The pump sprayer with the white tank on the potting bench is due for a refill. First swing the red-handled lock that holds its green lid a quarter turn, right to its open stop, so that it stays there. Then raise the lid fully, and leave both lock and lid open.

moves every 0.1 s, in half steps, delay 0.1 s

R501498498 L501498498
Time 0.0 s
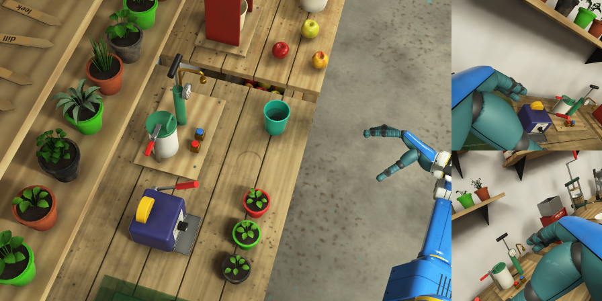C561 R591794407408537490485488598096t515488623i521606624m504606625e662855414 L491804300532537587594495468096t515512623i521394624m504394625e497864221

B501497505
B505490516
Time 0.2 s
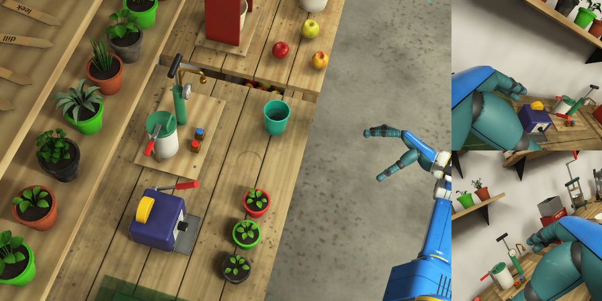C561 R590794407408537490484488598096t515488623i521606624m504606625e661855414 L491804300532537587595495468096t515512623i521394624m504394625e497864221

R503498499 B509481532
B514472547
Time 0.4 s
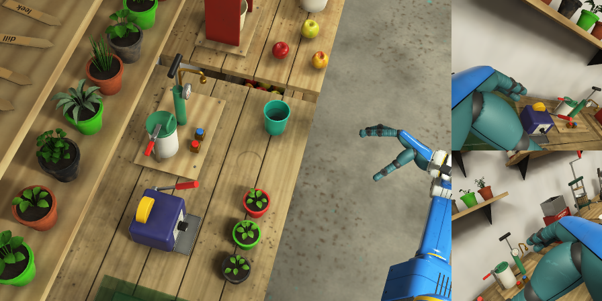C561 R585793407408537486480488597096t515488623i521606624m504606625e656855420 L490804297528536589596495472096t515512623i521394624m504394625e500864220

B518465559
B521460568
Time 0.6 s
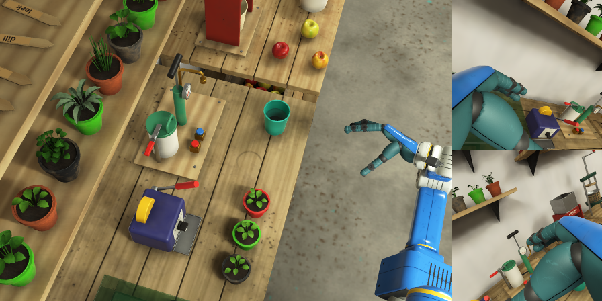C561 R575794413410537478472488595096t515488623i521606624m504606625e645855430 L490804294521537591598495480096t515512623i521394624m504394625e506864218

L504496506 B523458572
B522458572
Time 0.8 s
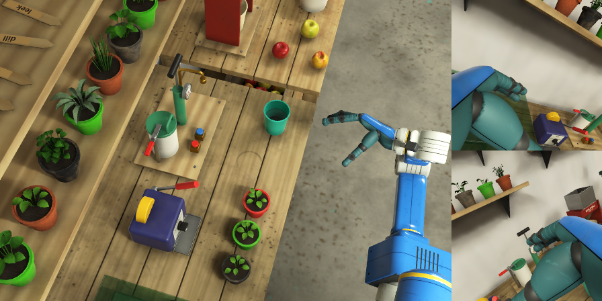C561 R562794419413537469462489592096t515488623i521606624m504606625e629855442 L490804292511537592599495490096t515512623i521394624m504394625e514864217

B521461568
B518466559
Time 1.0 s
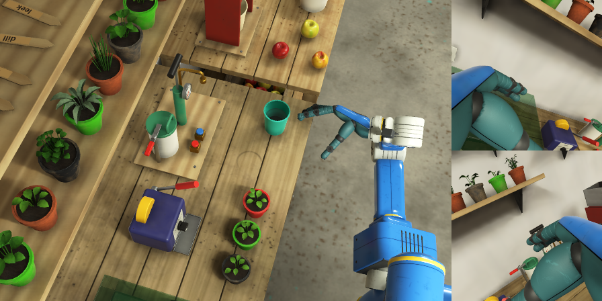C561 R548794422416537460453489588096t515488623i521606624m504606625e613855452 L489804289501537593600495501096t515512623i521394624m504394625e522864215

B515473548
B510481534
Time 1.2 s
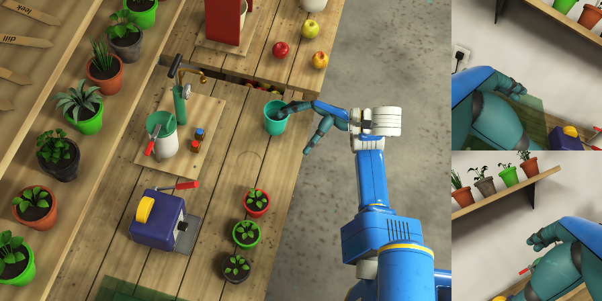C561 R538794424419537454447489584096t515488623i521606624m504606625e601854458 L489804286494537593600495508096t515512623i521394624m504394625e527864215

B505490518
hold
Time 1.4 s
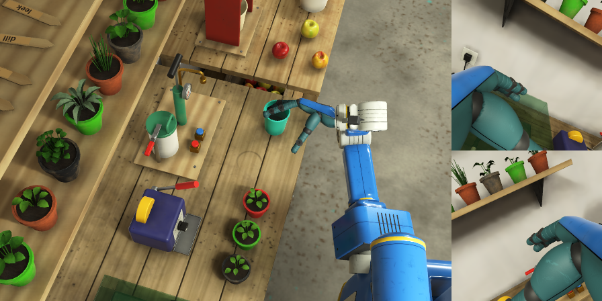C561 R534795424421537451444489582096t515488623i521606624m504606625e596854460 L489804285492537592599495511096t515512623i521394624m504394625e530864215

hold
hold
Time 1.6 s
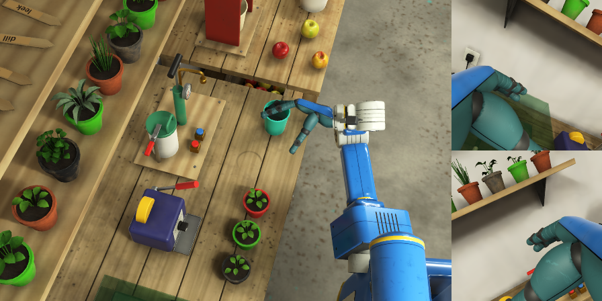C561 R534794423421537451444489582096t515488623i521606624m504606625e595854460 L490804283491537593599495511096t515512623i521394624m504394625e530864215

hold
hold
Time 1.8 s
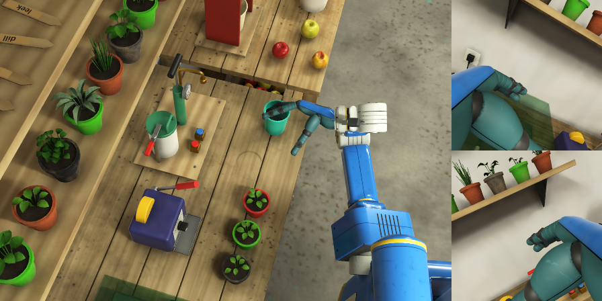C561 R535794422421537451444488582096t515488623i521606624m504606625e596854460 L490804283491537593599495511096t515512623i521394624m504394625e530864215

hold
hold
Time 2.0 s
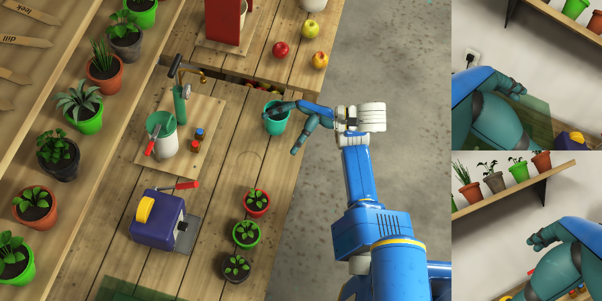C561 R534794423421537451444489582096t515488623i521606624m504606625e596855460 L490804284492537593599495511096t515512623i521394624m504394625e529864215

hold
hold
hold
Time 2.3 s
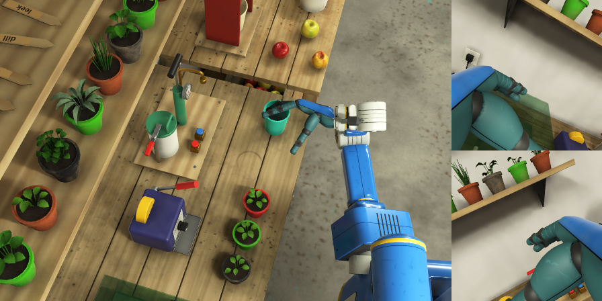C561 R535794423421537451444489582096t515488623i521606624m504606625e595855460 L490804284492537593599495511096t515512623i521394624m504394625e529864215

R482510508504500500500t500508501i500493501m500492500
R458522519508498497500t500512501i500488501m500488500
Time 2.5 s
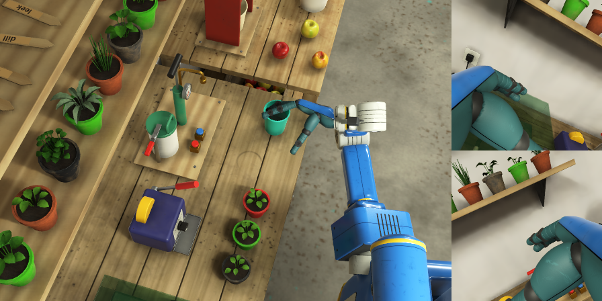C561 R534794423421537451444488582096t515488623i521605624m504606625e595855460 L490804284492537593599495511096t515512623i521394624m504394625e529864215

R434534529511498494500t500512501i500486501m500488500
R421540535514498493500t500512500i500489500m500488500
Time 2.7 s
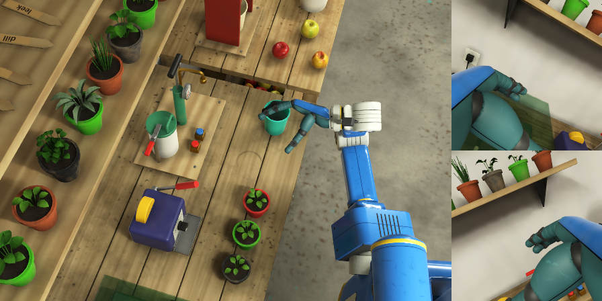C561 R529797425422540452443487581085t515497624i521596626m504598625e595858460 L490804284492537593599495511096t515512623i521394624m504394625e529864215

R414546536517498494500t500512500i500489500m500488500
R414548536517498494500t500513500i500489500m500488500
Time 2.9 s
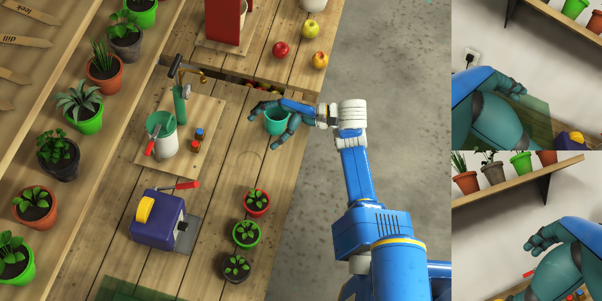C561 R520802429423545454442484580072t515503624i521590626m504591625e594861460 L490804284492537593599495511096t515512623i521394624m504394625e529864215

R413550538518498492500t500502500i500499500m500497500
R413550538518498492500t500510500i500495500m500497500
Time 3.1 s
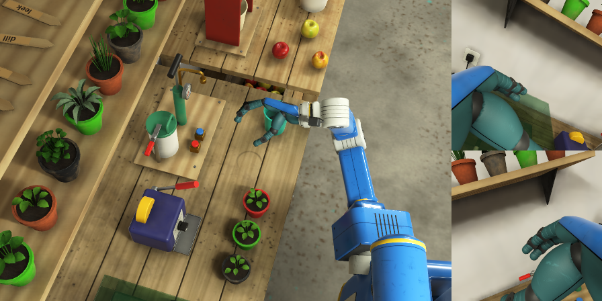C561 R511808433425550456441480578057t515511624i521583626m504584625e594862460 L490804284492537593599495511096t515512623i521394624m504394625e529864215

R414552536520496493500t500503500i500496500m500495500
R413554534520496493500i500496500m500495500e501490503
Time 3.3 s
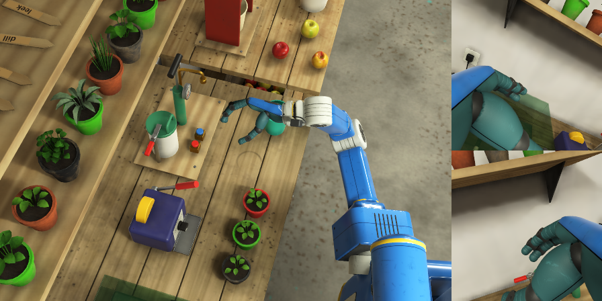C561 R502813437427555459439477576055t515513625i521583626m504584625e594862460 L490804284492537593599495511096t515512623i521394624m504394625e529864215

R415554535521498491500t500504500i500497500m500498500
R415554535523498492500t501518497i500489498m500495499
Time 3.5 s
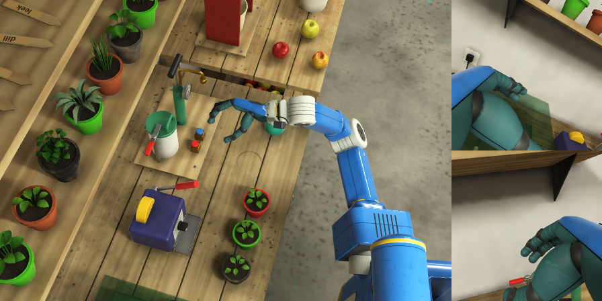C561 R493820441430560462437474573050t515515624i521580626m504580625e594860460 L490804284491537593599495511096t515512623i521394624m504394625e529864215

R416556531525496491500t500505499i500496499m500497499
R416560531525496491500t500496500i500501500m500499500
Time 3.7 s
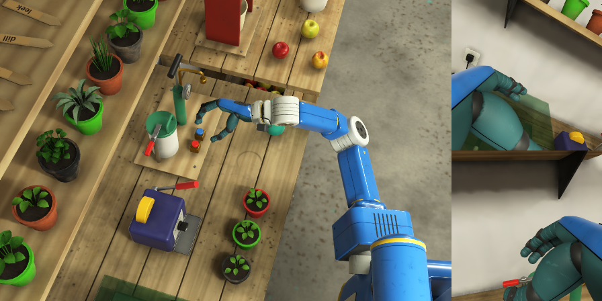C561 R484826445432565466436470570037t516523624i521574625m504578625e593857460 L490804284491537593599495511096t515512623i521394624m504394625e529864215

R419562530525496491500
R422562529526496489500
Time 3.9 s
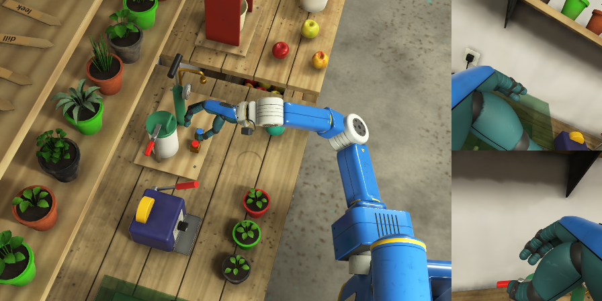C561 R475833448435571471433466566041t515520624i521576625m504577625e591853460 L490804284491537593599495511096t515512623i521394624m504394625e529864215

R427562526529496488500
R431562522531496489500
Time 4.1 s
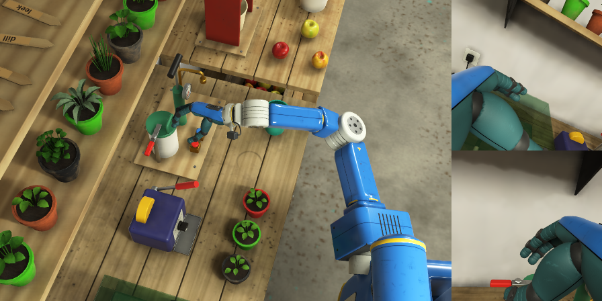C561 R467840451439576477431463562047t515516624i521578625m504578625e585853459 L490804284491537593599495511096t515512623i521394624m504394625e529864215

R445554512525496491500
R462540508520498493500
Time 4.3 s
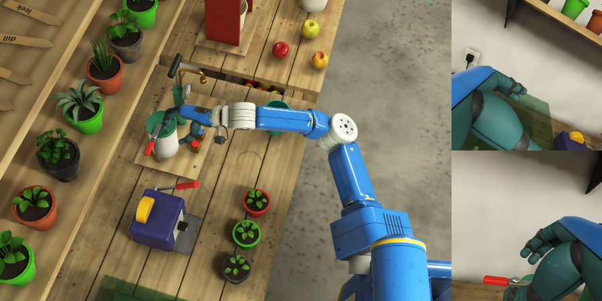C561 R460847454443580484428460557047t515515624i521578625m504578625e579856458 L490804284491537593599495511096t515512623i521394624m504394625e529864215

R483518504
R496504498504500500500
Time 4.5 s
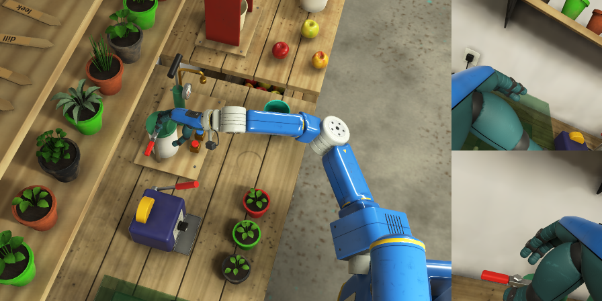C561 R457851455445583489427458554047t515515624i521578625m504578625e577857457 L490804284492537593599495511096t515512623i521394624m504394625e529864215

R503496497
hold
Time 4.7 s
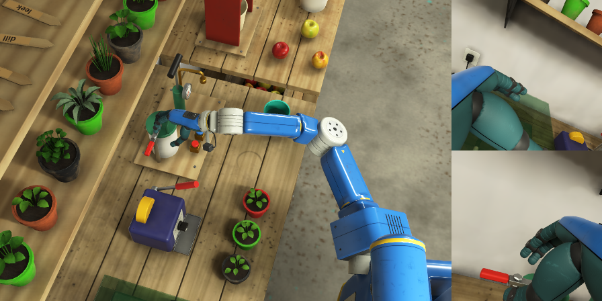C561 R457851455445583489427458553047t515515624i521578625m504578625e577857457 L490804284492537593599495511096t515512623i521394624m504394625e529864215

hold
hold
hold
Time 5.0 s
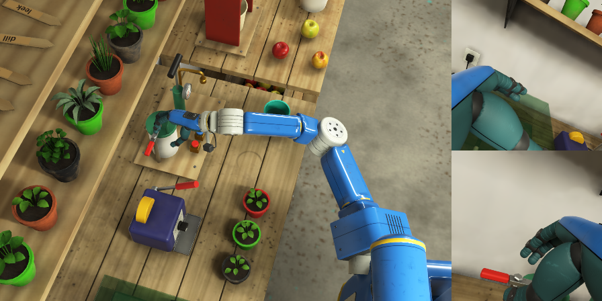C561 R457851455445583489427458553047t515515624i521578625m504578625e577857457 L490804284492537593599495511096t515512623i521394624m504394625e529864215

R504494500
R505492498
hold
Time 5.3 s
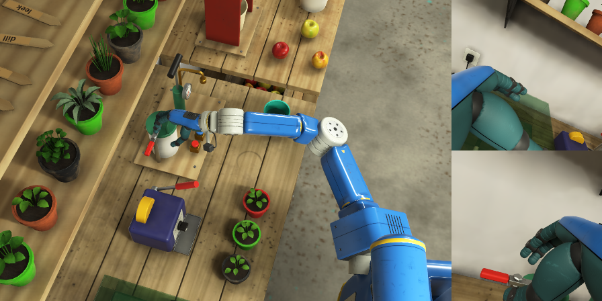C561 R457851455445583489427458553047t515515624i521578625m504578625e577857457 L490804284492537593599495511096t515512623i521394624m504394625e529864215

hold
hold
R484506491t500501500i500499500
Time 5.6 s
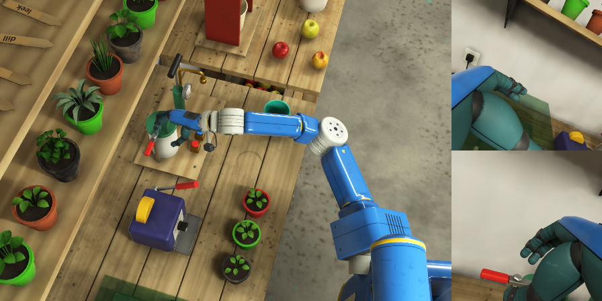C561 R457851455445583489427458553047t515515624i521578625m504578625e577857457 L490804284492537593599495511096t515512623i521394624m504394625e529864215

R466516482t500509499i500494499m500497499
R452528474t500504500i500497500m500496500
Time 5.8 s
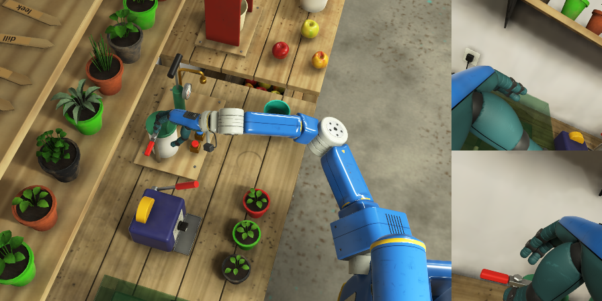C561 R455852454445583489427458553047t515516624i521577625m504578625e574859456 L490804284491537593599495511096t515512623i521394624m504394625e529864215

R452532474t500510499i500494499m500496499
R457540478500498500500t500499501i500500501m500498501
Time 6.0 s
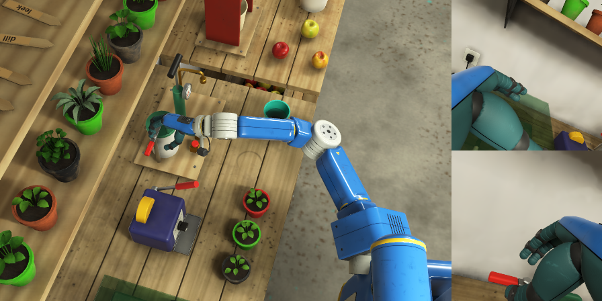C561 R450855451445583489427458553039t515521624i521574625m504575625e569862455 L490804284492537593599495511096t515512623i521394624m504394625e529864215

R466544484
R480544490
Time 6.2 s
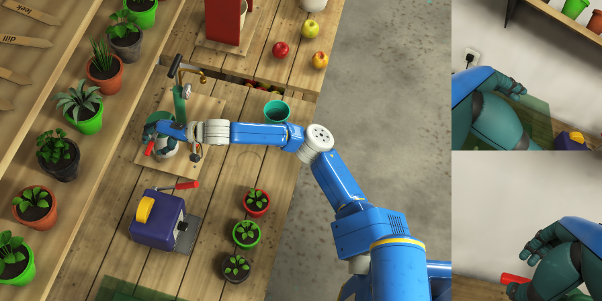C561 R445860449445583489426458553036t515522624i521573625m504574625e566865453 L490804284492537593599495511096t515512623i521394624m504394625e529864215

R494542493t500498500i500501500
R512526492499498502500
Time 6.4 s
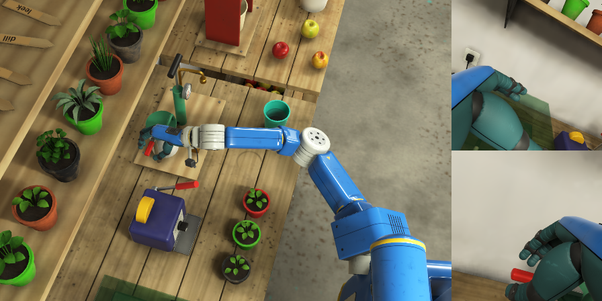C561 R443865448445583489426458553039t515520625i521574626m504574626e566867453 L490804284492537593599495511096t515512623i521394624m504394625e529864215

R526512489500496500500
R533500488500492500500
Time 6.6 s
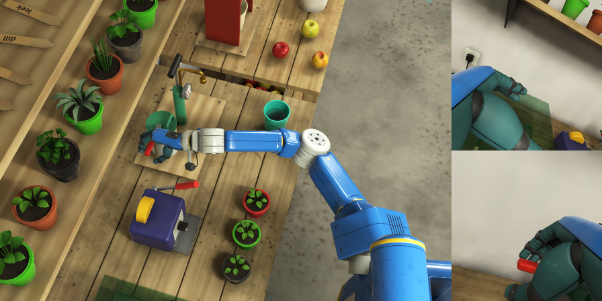C561 R444867448445582488426458552039t515519625i521574626m504574626e568868454 L490804284492537593599495511096t515512623i521394624m504394625e529864215

R537498489500490500500m500498499
R544496492500488500500i500495499m500493498
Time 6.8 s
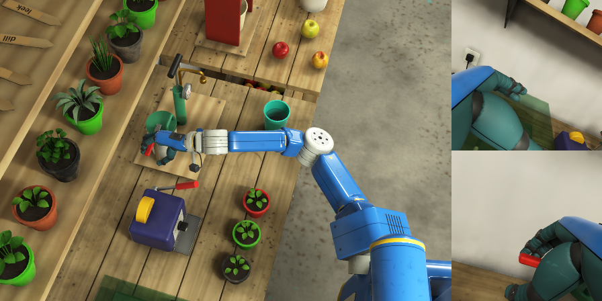C561 R447868447445583487424458550046t515519624i521581626m504582627e571867455 L489804284492537593599495511096t515512623i521394624m504394625e529864215

R554492496500486500500i500494499m500493498
R552492506500484500500i500498500m500494498
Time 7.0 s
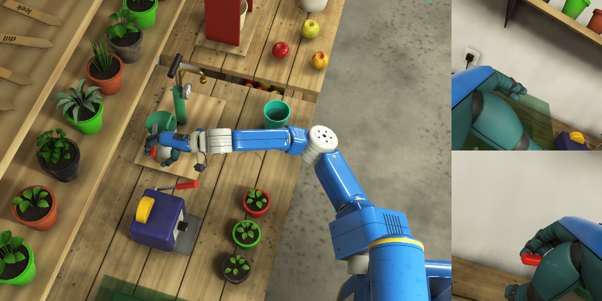C561 R451868446446583484422458546041t515519624i521575625m504577626e577865457 L490804284492537593599495511096t515512623i521394624m504394625e529864215

R548496515500484500500e555470514
R541498521500488500500i500501500m499495499
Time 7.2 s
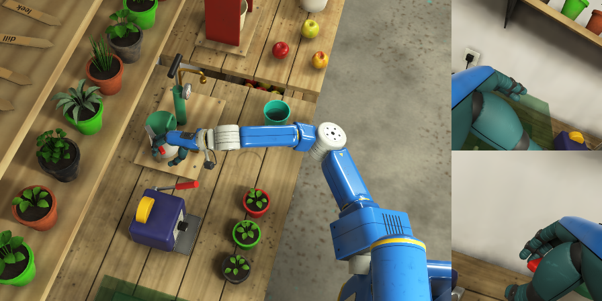C561 R456868447447583481419458542040t515519624i521574625m505575625e582862459 L490804284492537593599495511096t515512623i521394624m504394625e529864215

R536498523500492500500
R527498524498494499500
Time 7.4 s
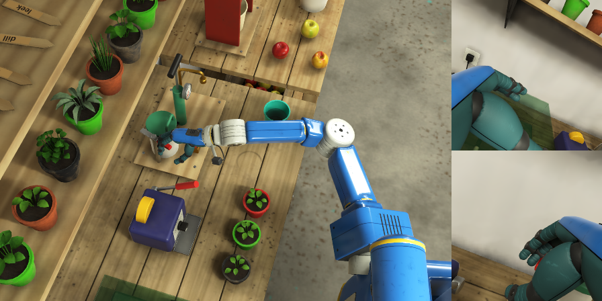C561 R460867449448583479418458538039t515519624i521574625m504573625e587860459 L490804284492537593599495511096t515512623i521394624m504394625e529864215

R520498521
R511500515m499499500
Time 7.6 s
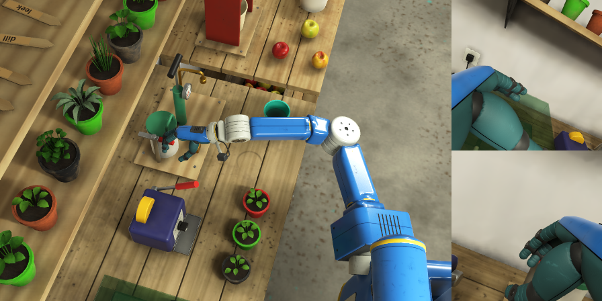C561 R462867450448582477417457536039t515519624i521575625m505573625e589859460 L490804283492537593599495511096t515512623i521394624m504394625e530864215

hold
R506502513500502500500
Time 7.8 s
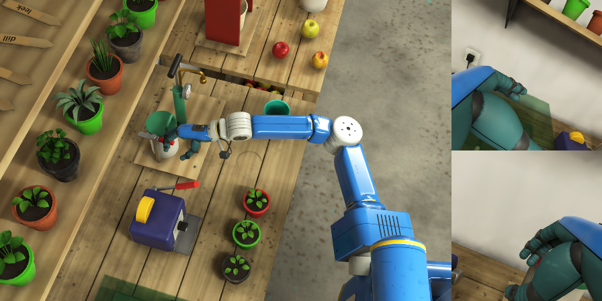C561 R463867450448582477417458536039t515519624i521575625m505574625e589859460 L490804283492537593599495511096t515512623i521394624m504394625e529864215

hold
Rm498499499
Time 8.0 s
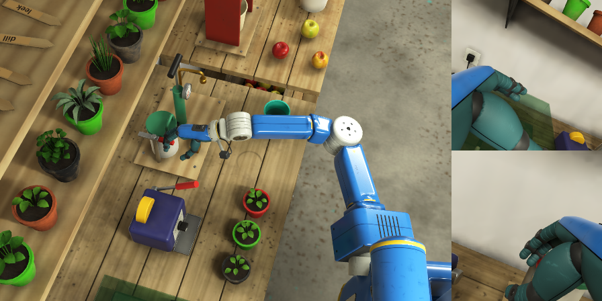C561 R463867450448582477417457535039t515519624i521575625m505574625e589859460 L490804283492537593599495511096t515512623i521394624m504394625e529864215

hold
R503492508498506499500t500503500i500499500m498499500
R498474504501510498500t501511498i500494499m499496499
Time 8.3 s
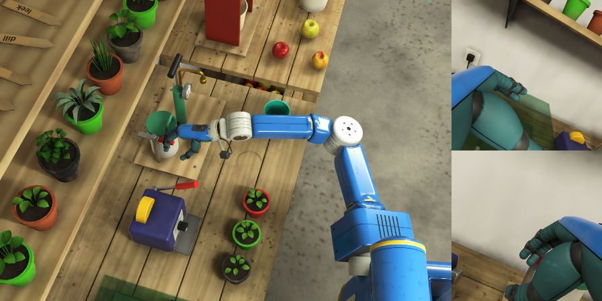C561 R463867450448583477417457535039t515519624i521575625m505574625e589859460 L490804283492537593599495511096t515512623i521394624m504394625e529864215

R499458502507512499500t501520496i499488498m499493499
R505454504513514501500t503529491i499481495m500490497
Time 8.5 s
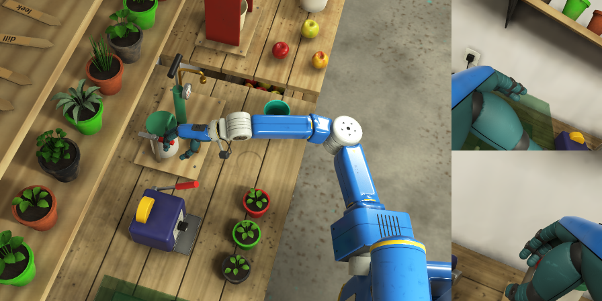C561 R462864451448583480417458537031t516525624i521572625m505572625e588857459 L490804283492537593599495511096t515512623i521394624m504394625e529864215

R510456508518516503500t501518494i499488497m500492498
R508458516523516503500t499487503i501506502m500502501
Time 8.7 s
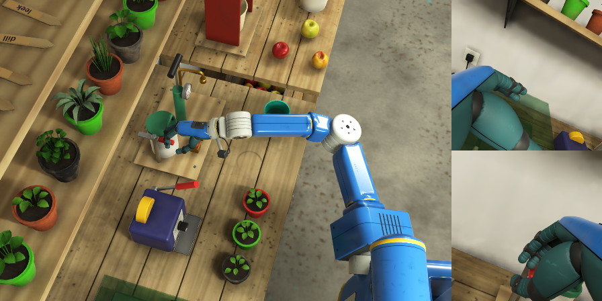C561 R463860452447584487419455539005t517542619i520560622m504566623e588854459 L490804284492537593599495511096t515512623i521394624m504394625e529864215

R505464526523516503500t498480506i501511504m500504502
R501476535521516502500
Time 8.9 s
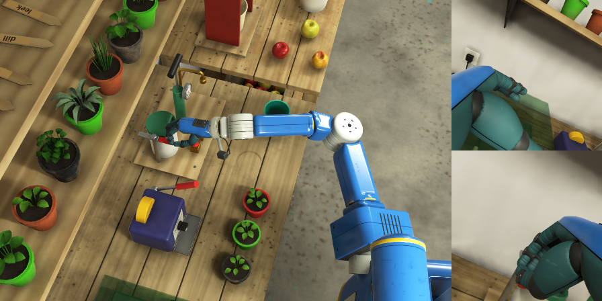C561 R463856454446584496422451540011t516538621i521563623m504566624e588853459 L490804284492537593599495511096t515512623i521394624m504394625e529864215

R496486542521516502500i500502501m500501501
R494494547519514501500t500498501
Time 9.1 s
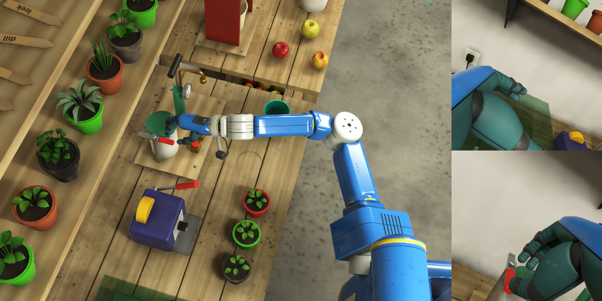C561 R463854458445584506425448540026t515527624i521568625m504568625e587852459 L490804284492537593599495511096t515512623i521394624m504394625e529864215

R491500548519514501500i500499500m500499500
R491508548519514501500t500501500m500499500
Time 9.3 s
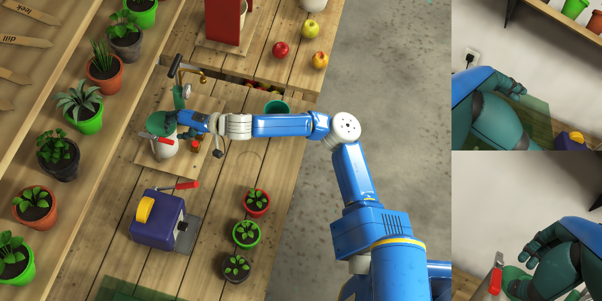C561 R462854464446583514427445540027t515525624i521568625m504568625e585853459 L490804284492537593599495511096t515512623i521394624m504394625e529864215

R490512546517512500500t500503500i500498500
R492518540514510502500t501509498i500495499m500498499
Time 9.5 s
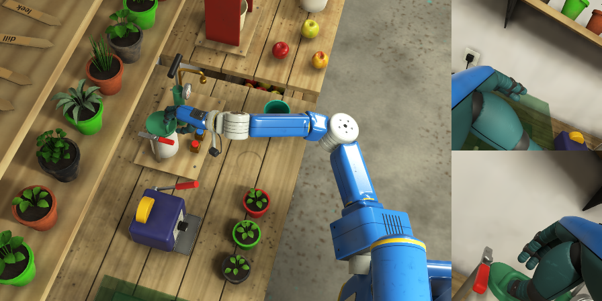C561 R461855469446581522429442540026t515526624i521568625m504568625e584855459 L490804284492537593599495511096t515512623i521394624m504394625e529864215

R494518532513508501500t500507500i500495500m500490500
R492520520t500504500i500496500
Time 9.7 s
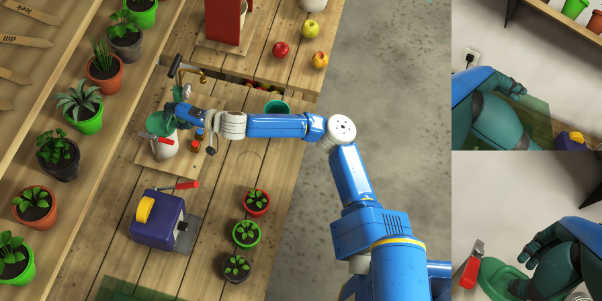C561 R460857473447580527430440540020t516530624i521565625m504567625e583857459 L490804284492537593599495511096t515512623i521394624m504394625e529864215

R494514510i500497501m500496501
Rt500502500i500496500m500501500
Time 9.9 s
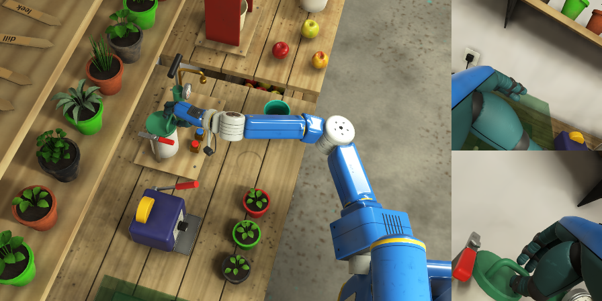C561 R459859475447579530431439539014t516532624i521563625m504561626e582858459 L490804284492537593599495511096t515512623i521394624m504394625e529864215

Rt500503500i500495500
Rt499500500i500498499m500498499
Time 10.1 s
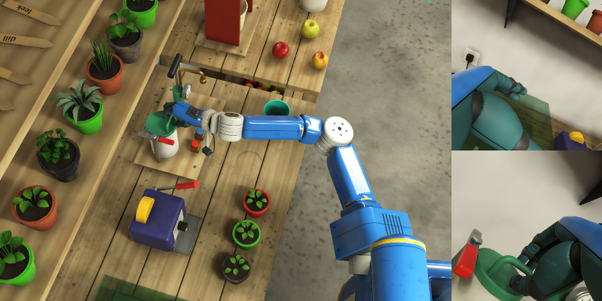C561 R458861476447580530431440539013t516533624i521560626m504562626e582858459 L490804284492537593599495511096t515512623i521394624m504394625e529864215

Rt500509497i500493497m500494498
Rt502519493i499488495m500490497
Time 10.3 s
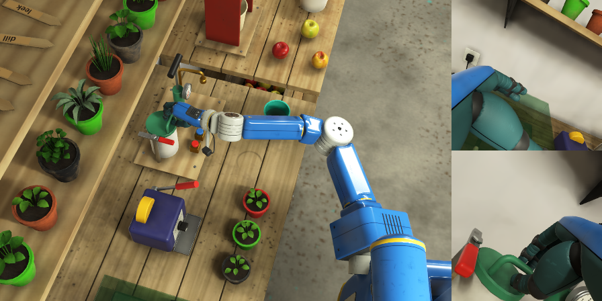C561 R459860476447580529431439539011t515534624i521559625m504562625e582858459 L490804284492537593599495511096t515512623i521394624m504394625e529864215

Rt503524490i499485494m500489496
R503494497i499486494m500490496
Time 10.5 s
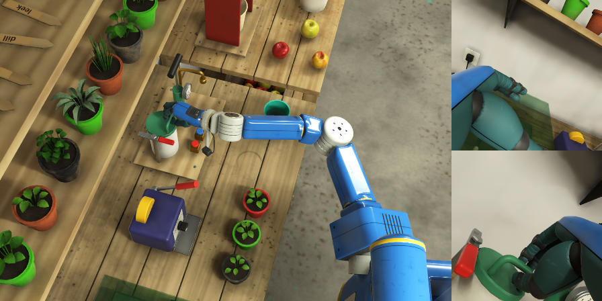C561 R458861476447580529431440539001t516541622i521555624m504559625e582858459 L490804284492537593599495511096t515512623i521394624m504394625e529864215

R500484496500500500500t502515494i499489496
R491466490498500495500t502513494
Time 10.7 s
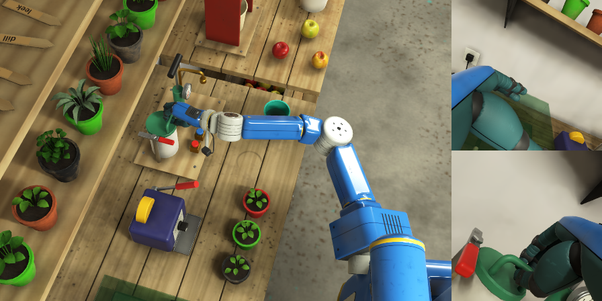C561 R458861476447580529431440539000t515542622i521554623m504558625e581858458 L490804284492537593599495511096t515512623i521394624m504394625e529864215

R480452490496498490500t502512495i499491497m501493497
R474448494493498486500t502510496i500493497
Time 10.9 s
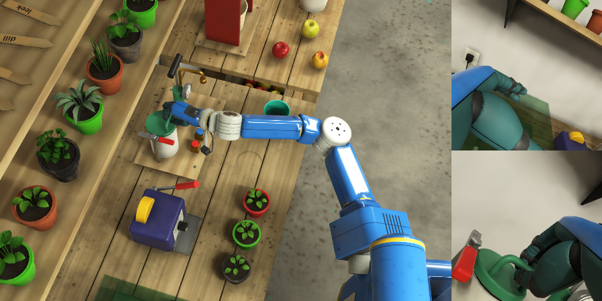C561 R457858476450581529429442540000t515542622i520554624m504558625e577858457 L490804284492537592599495511096t515512623i521394624m504394625e529864215

R471450497491498485500t501504499i500496499m500497499
R471456497491500485500t500499500i500501500m499501500
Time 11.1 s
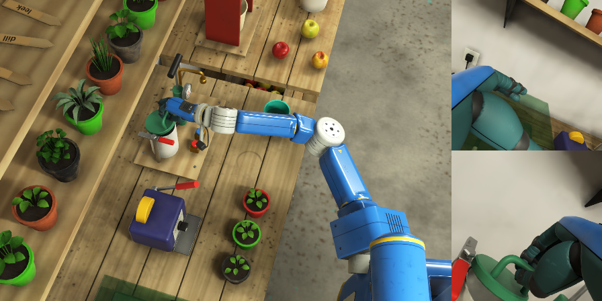C561 R454855477454585526426447541000t514542621i521554624m505557625e571857455 L490804285492537592599495511096t515512623i521394624m504394625e529864215

R471462497491500485500t500497500i500502500m499503500
R475468498492500488500t501496500i500504500m500505500
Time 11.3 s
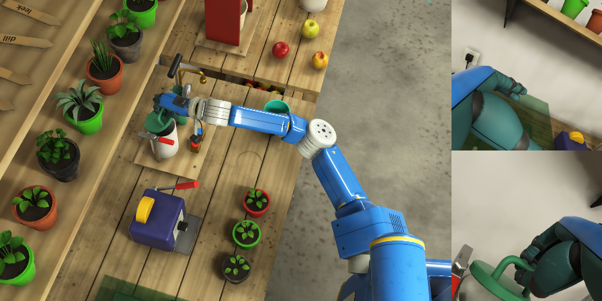C561 R450852477459588523423453543001t514541622i521555624m504558625e564855453 L490804284492537592599495511096t515512623i521394624m504394625e530864215

R482470497497500492500t501500500i500501500m500501500
R489470495t501499500i500502500m500502500
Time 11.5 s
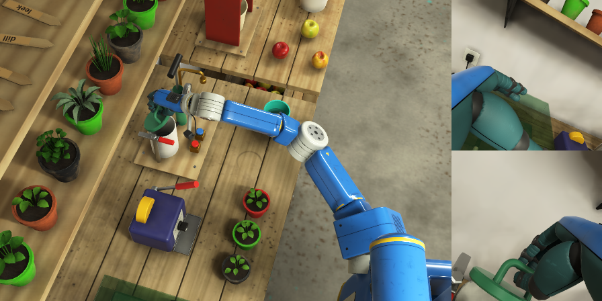C561 R448849477463591520421458544007t514537622i521557624m504561625e559854450 L490804284491537593599495511096t515512623i521394624m504394625e530864215

R503466488503500503500t501499500i500502500m500502500
R519462480506500511500t501500499
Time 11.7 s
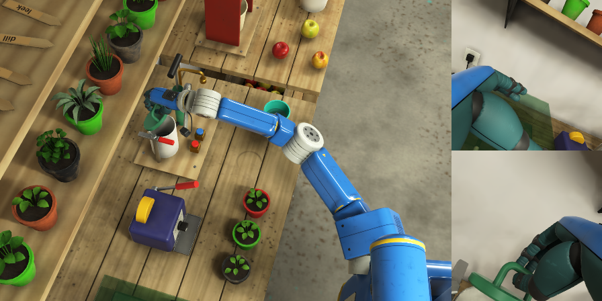C561 R447847476463591521421458544008t514536623i521558624m504561625e557853449 L490804284491537593599495511096t515512623i521394624m504394625e529864215

R540468475508500516500t501499500m500502500
R560486475510500519500t500496501i500503500e585500536
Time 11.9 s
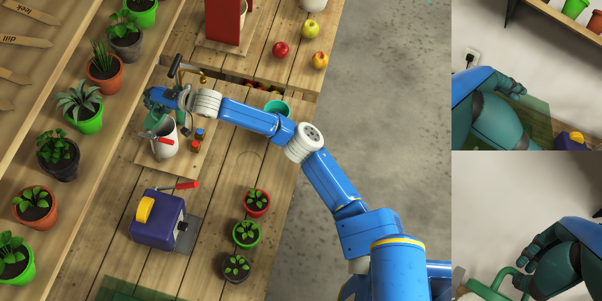C561 R449843474459588523423453543010t515536622i521559624m504563625e562853452 L490804284492537593599495511096t515512623i521394624m504394625e529864215

R569508478510500519500t500495502i500503501
R568528480510500519500t500495502i500504501
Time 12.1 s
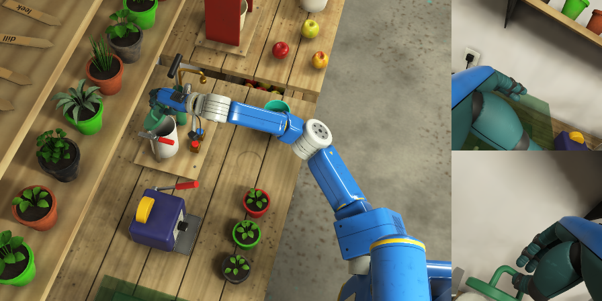C561 R455842472453584526426446541012t515534623i521561624m504564625e573852456 L490804284492537593599495511096t515512623i521394624m504394625e529864215

R552546482508500516500t500496501
R533558488507498514500
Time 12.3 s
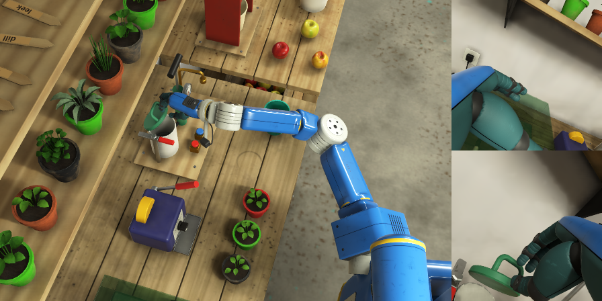C561 R461846471448580529430440539017t515531624i521563625m504564625e583851458 L490804284492537593599495511096t515512623i521394624m504394625e529864215

R509558495507498509500
R486548503504500506500
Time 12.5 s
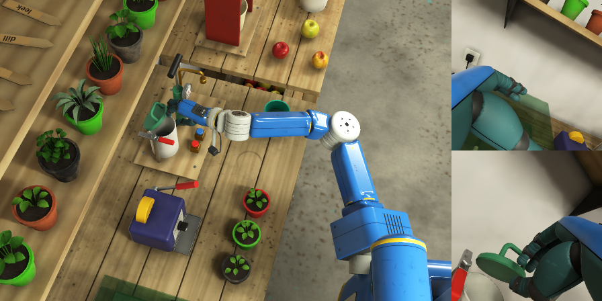C561 R464852470444577531433436537018t515530624i521564625m504564625e588851459 L490804284492537593599495511096t515512623i521394624m504394625e529864215

R467520508500502504500
R456486512
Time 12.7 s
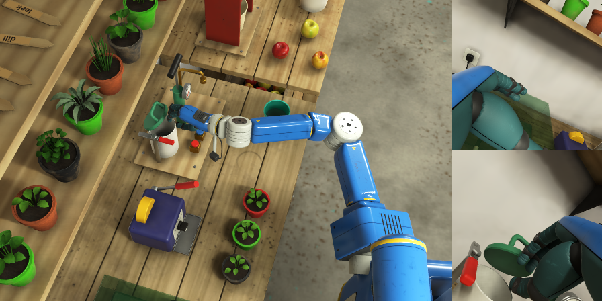C561 R461857470443575532434434537019t515530624i521564625m504564625e585856459 L490804284492537593599495511096t515512623i521394624m504394625e529864215

R448464516500502500500
R439464518500504496500m501502501
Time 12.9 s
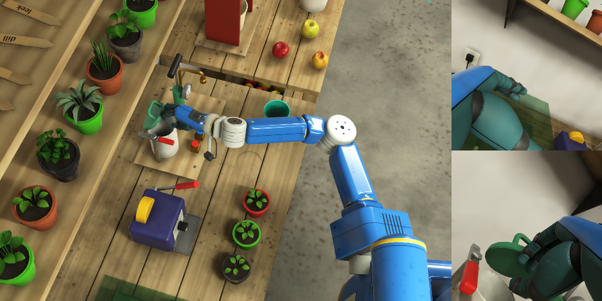C561 R457854472442575532435434537018t515530624i521564625m504563624e579858458 L490804284492537593599495511096t515512623i521394624m504394625e529864215

R434470519498504495500m501502501
R434480519498502495500m501502501
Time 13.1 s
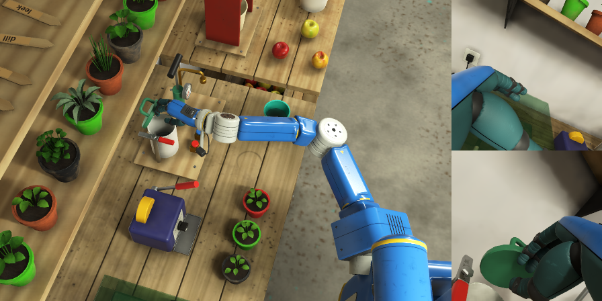C561 R451850474444576533435435538019t515530624i521564625m504564625e570859455 L490804284491537593599495511096t515512623i521394624m504394625e529864215

R444488516
R454492512499502497500
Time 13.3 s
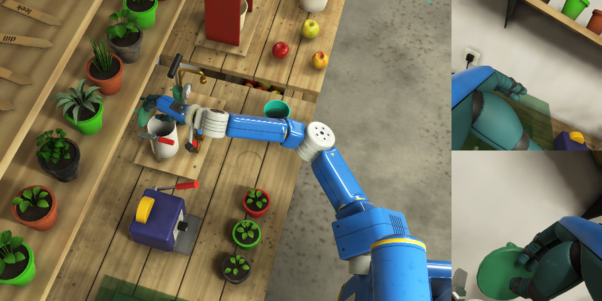C561 R444849476445577532433437539019t515530624i521564625m505565625e563859452 L490804284492537593599495511096t515512623i521394624m504394625e529864215

R466496510
R474498507499500497500m499499500
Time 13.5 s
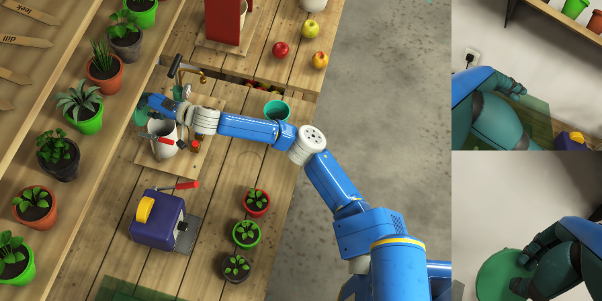C561 R439849477446578532433437540019t515530624i521563625m505565626e558859450 L490804284491537593599495511096t515512623i521394624m504394625e529864215

R485500505
R493500501i501503501
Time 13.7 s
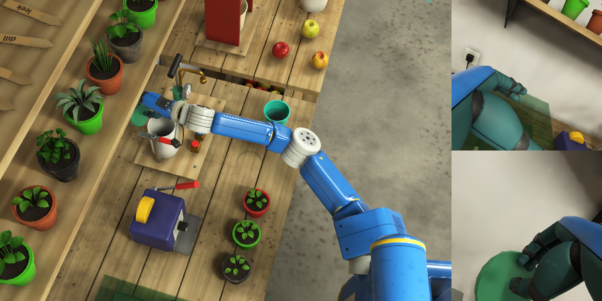C561 R437849477447579532433438540018t515530624i520561624m504565626e556859448 L490804284491537593599495511096t515512623i521394624m504394625e529864215

Ri501505502
Ri501506502
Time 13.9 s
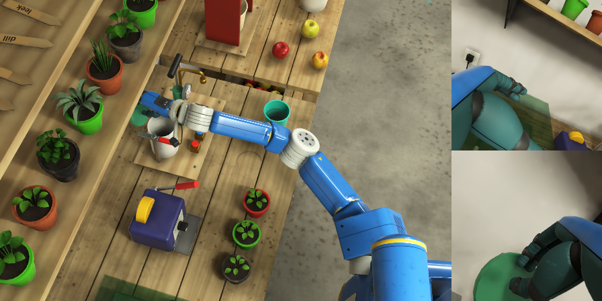C561 R437849478447578532433438540017t515530624i521560624m504564625e555859448 L490804284491537593599495511096t515512623i521394624m504394625e529864215

Ri501508502
R499502497t500494501i501515502m500506500
R513498488i501517502
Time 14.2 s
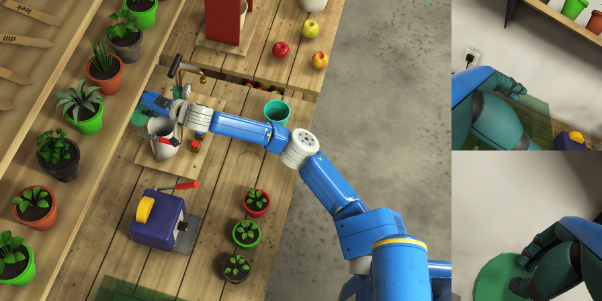C561 R437849478447578532433438540018t515529624i521560624m504565626e555859448 L490804284491537593599495511096t515512623i521394624m504394625e529864215

R533490477498498499500i501518502m500506500
R555480466496498498500t500490500i501523500m500510500e552488525
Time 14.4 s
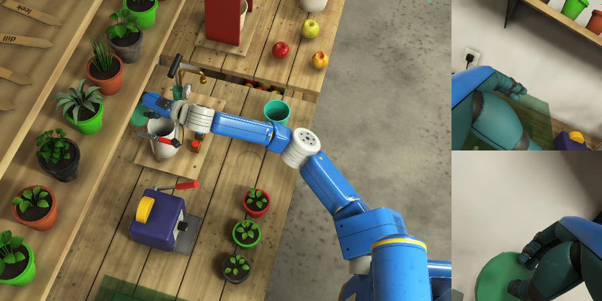C561 R439848475447579531432438540031t515525625i522573626m504569626e558859450 L490804284492537593599495511096t515512623i521394624m504394625e529864215

R573470458497496497500t500496500i500505500m500504500e562474529
R585464450497496497500t500492500i499502500m500507500
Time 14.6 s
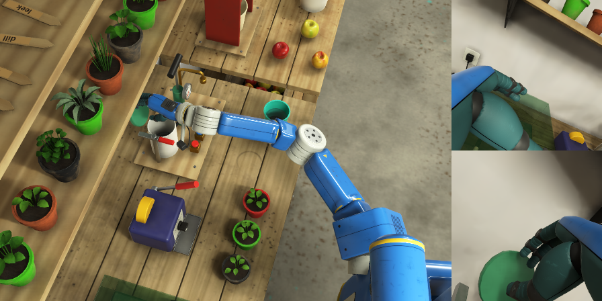C561 R446846472447580530431439540044t515520625i522583626m504575626e565857453 L489804284492537593599495511096t515512623i521394624m504394625e529864215

R588462447497496497500t500494500i499497500m500505500
R586466447497496497500
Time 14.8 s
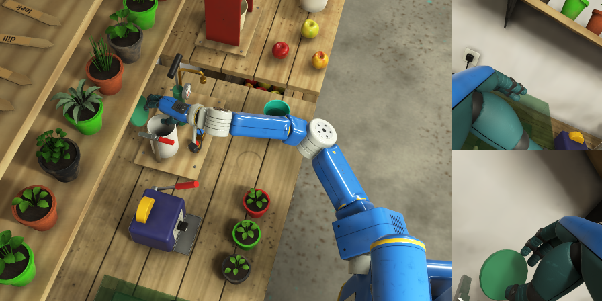C561 R455843466448580529430440540047t515517625i521580626m504577626e572854456 L490804284492537593599495511096t515512623i521394624m504394625e529864215

R584464448499494497500t501496500m500504500
R580464452499496497500
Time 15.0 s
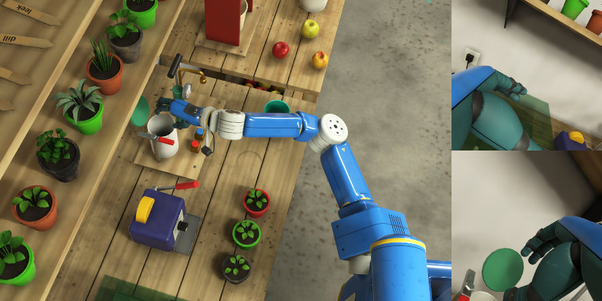C561 R463840461448581528429441538050t515514625i521580626m504580626e580849458 L490804284492537593599495511096t515512623i521394624m504394625e529864215

R573468458499496497500i500501500
R561474466
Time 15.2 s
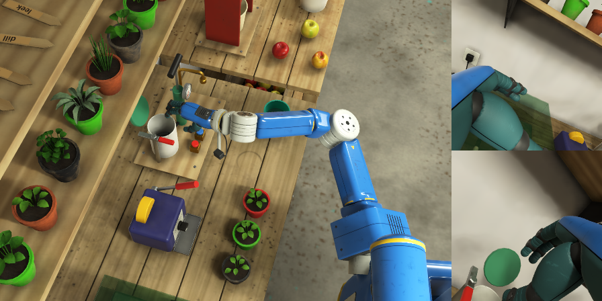C561 R470836457448581527428441538052t515513625i521580626m504581626e587844458 L490804284492537593599495511096t515512623i521394624m504394625e529864215

R545480473499498497500
R524488484499498497500
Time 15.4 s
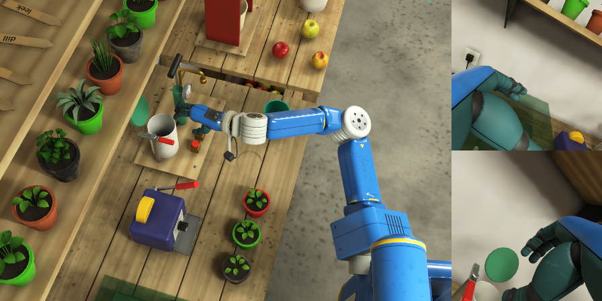C561 R475835454448581526428442537052t515513625i521581626m504581626e593839457 L490804284492537593599495511096t515512623i521394624m504394625e529864215

R509494493
hold
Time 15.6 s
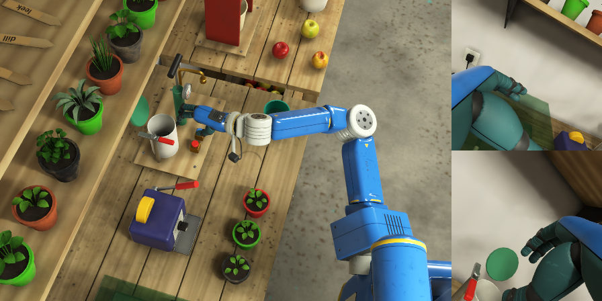C561 R476834453449582526427443537053t515513625i521581626m504581626e594838457 L490804284492537593599495511096t515512623i521394624m504394625e529864215

hold
hold
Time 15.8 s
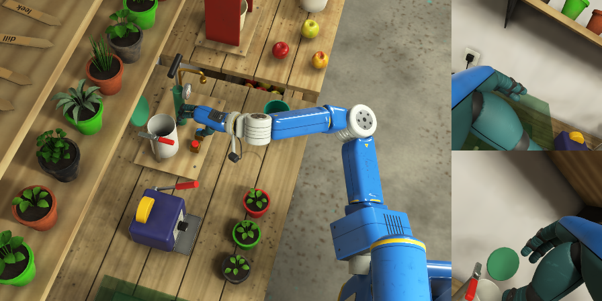C561 R476834453449582526427443537053t515513625i521581626m504581626e594838457 L490804284492537593599495511096t515512623i521394624m504394625e529864215

hold
hold
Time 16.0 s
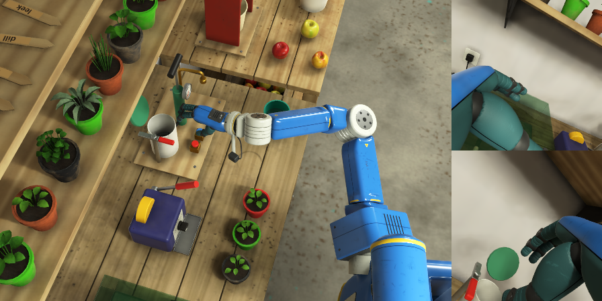C561 R476834453449582526427443537053t515513625i521581626m504581626e594838457 L490804284492537593599495511096t515512623i521394624m504394625e529864215

hold
hold
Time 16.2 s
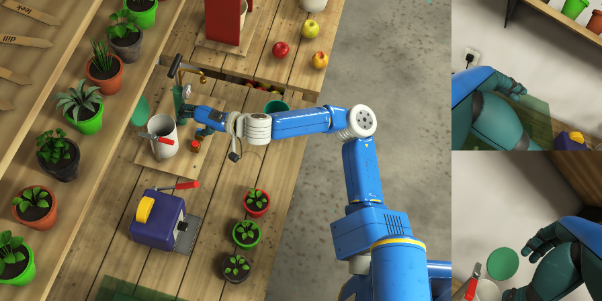C561 R476834454449582526427443537053t515513625i521581626m504581626e594838457 L490804284492537593599495511096t515512623i521394624m504394625e529864215

hold
hold
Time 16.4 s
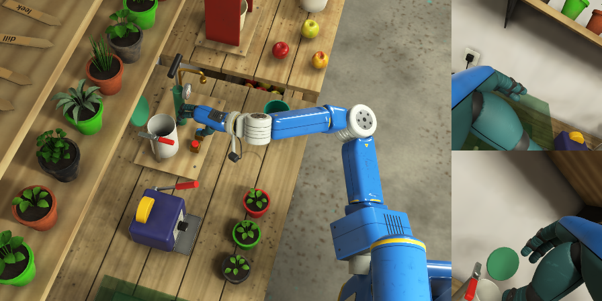C561 R476834454449582526427443537053t515513625i521581626m504581626e594838457 L490804284492537593599495511096t515512623i521394624m504394625e529864215

done
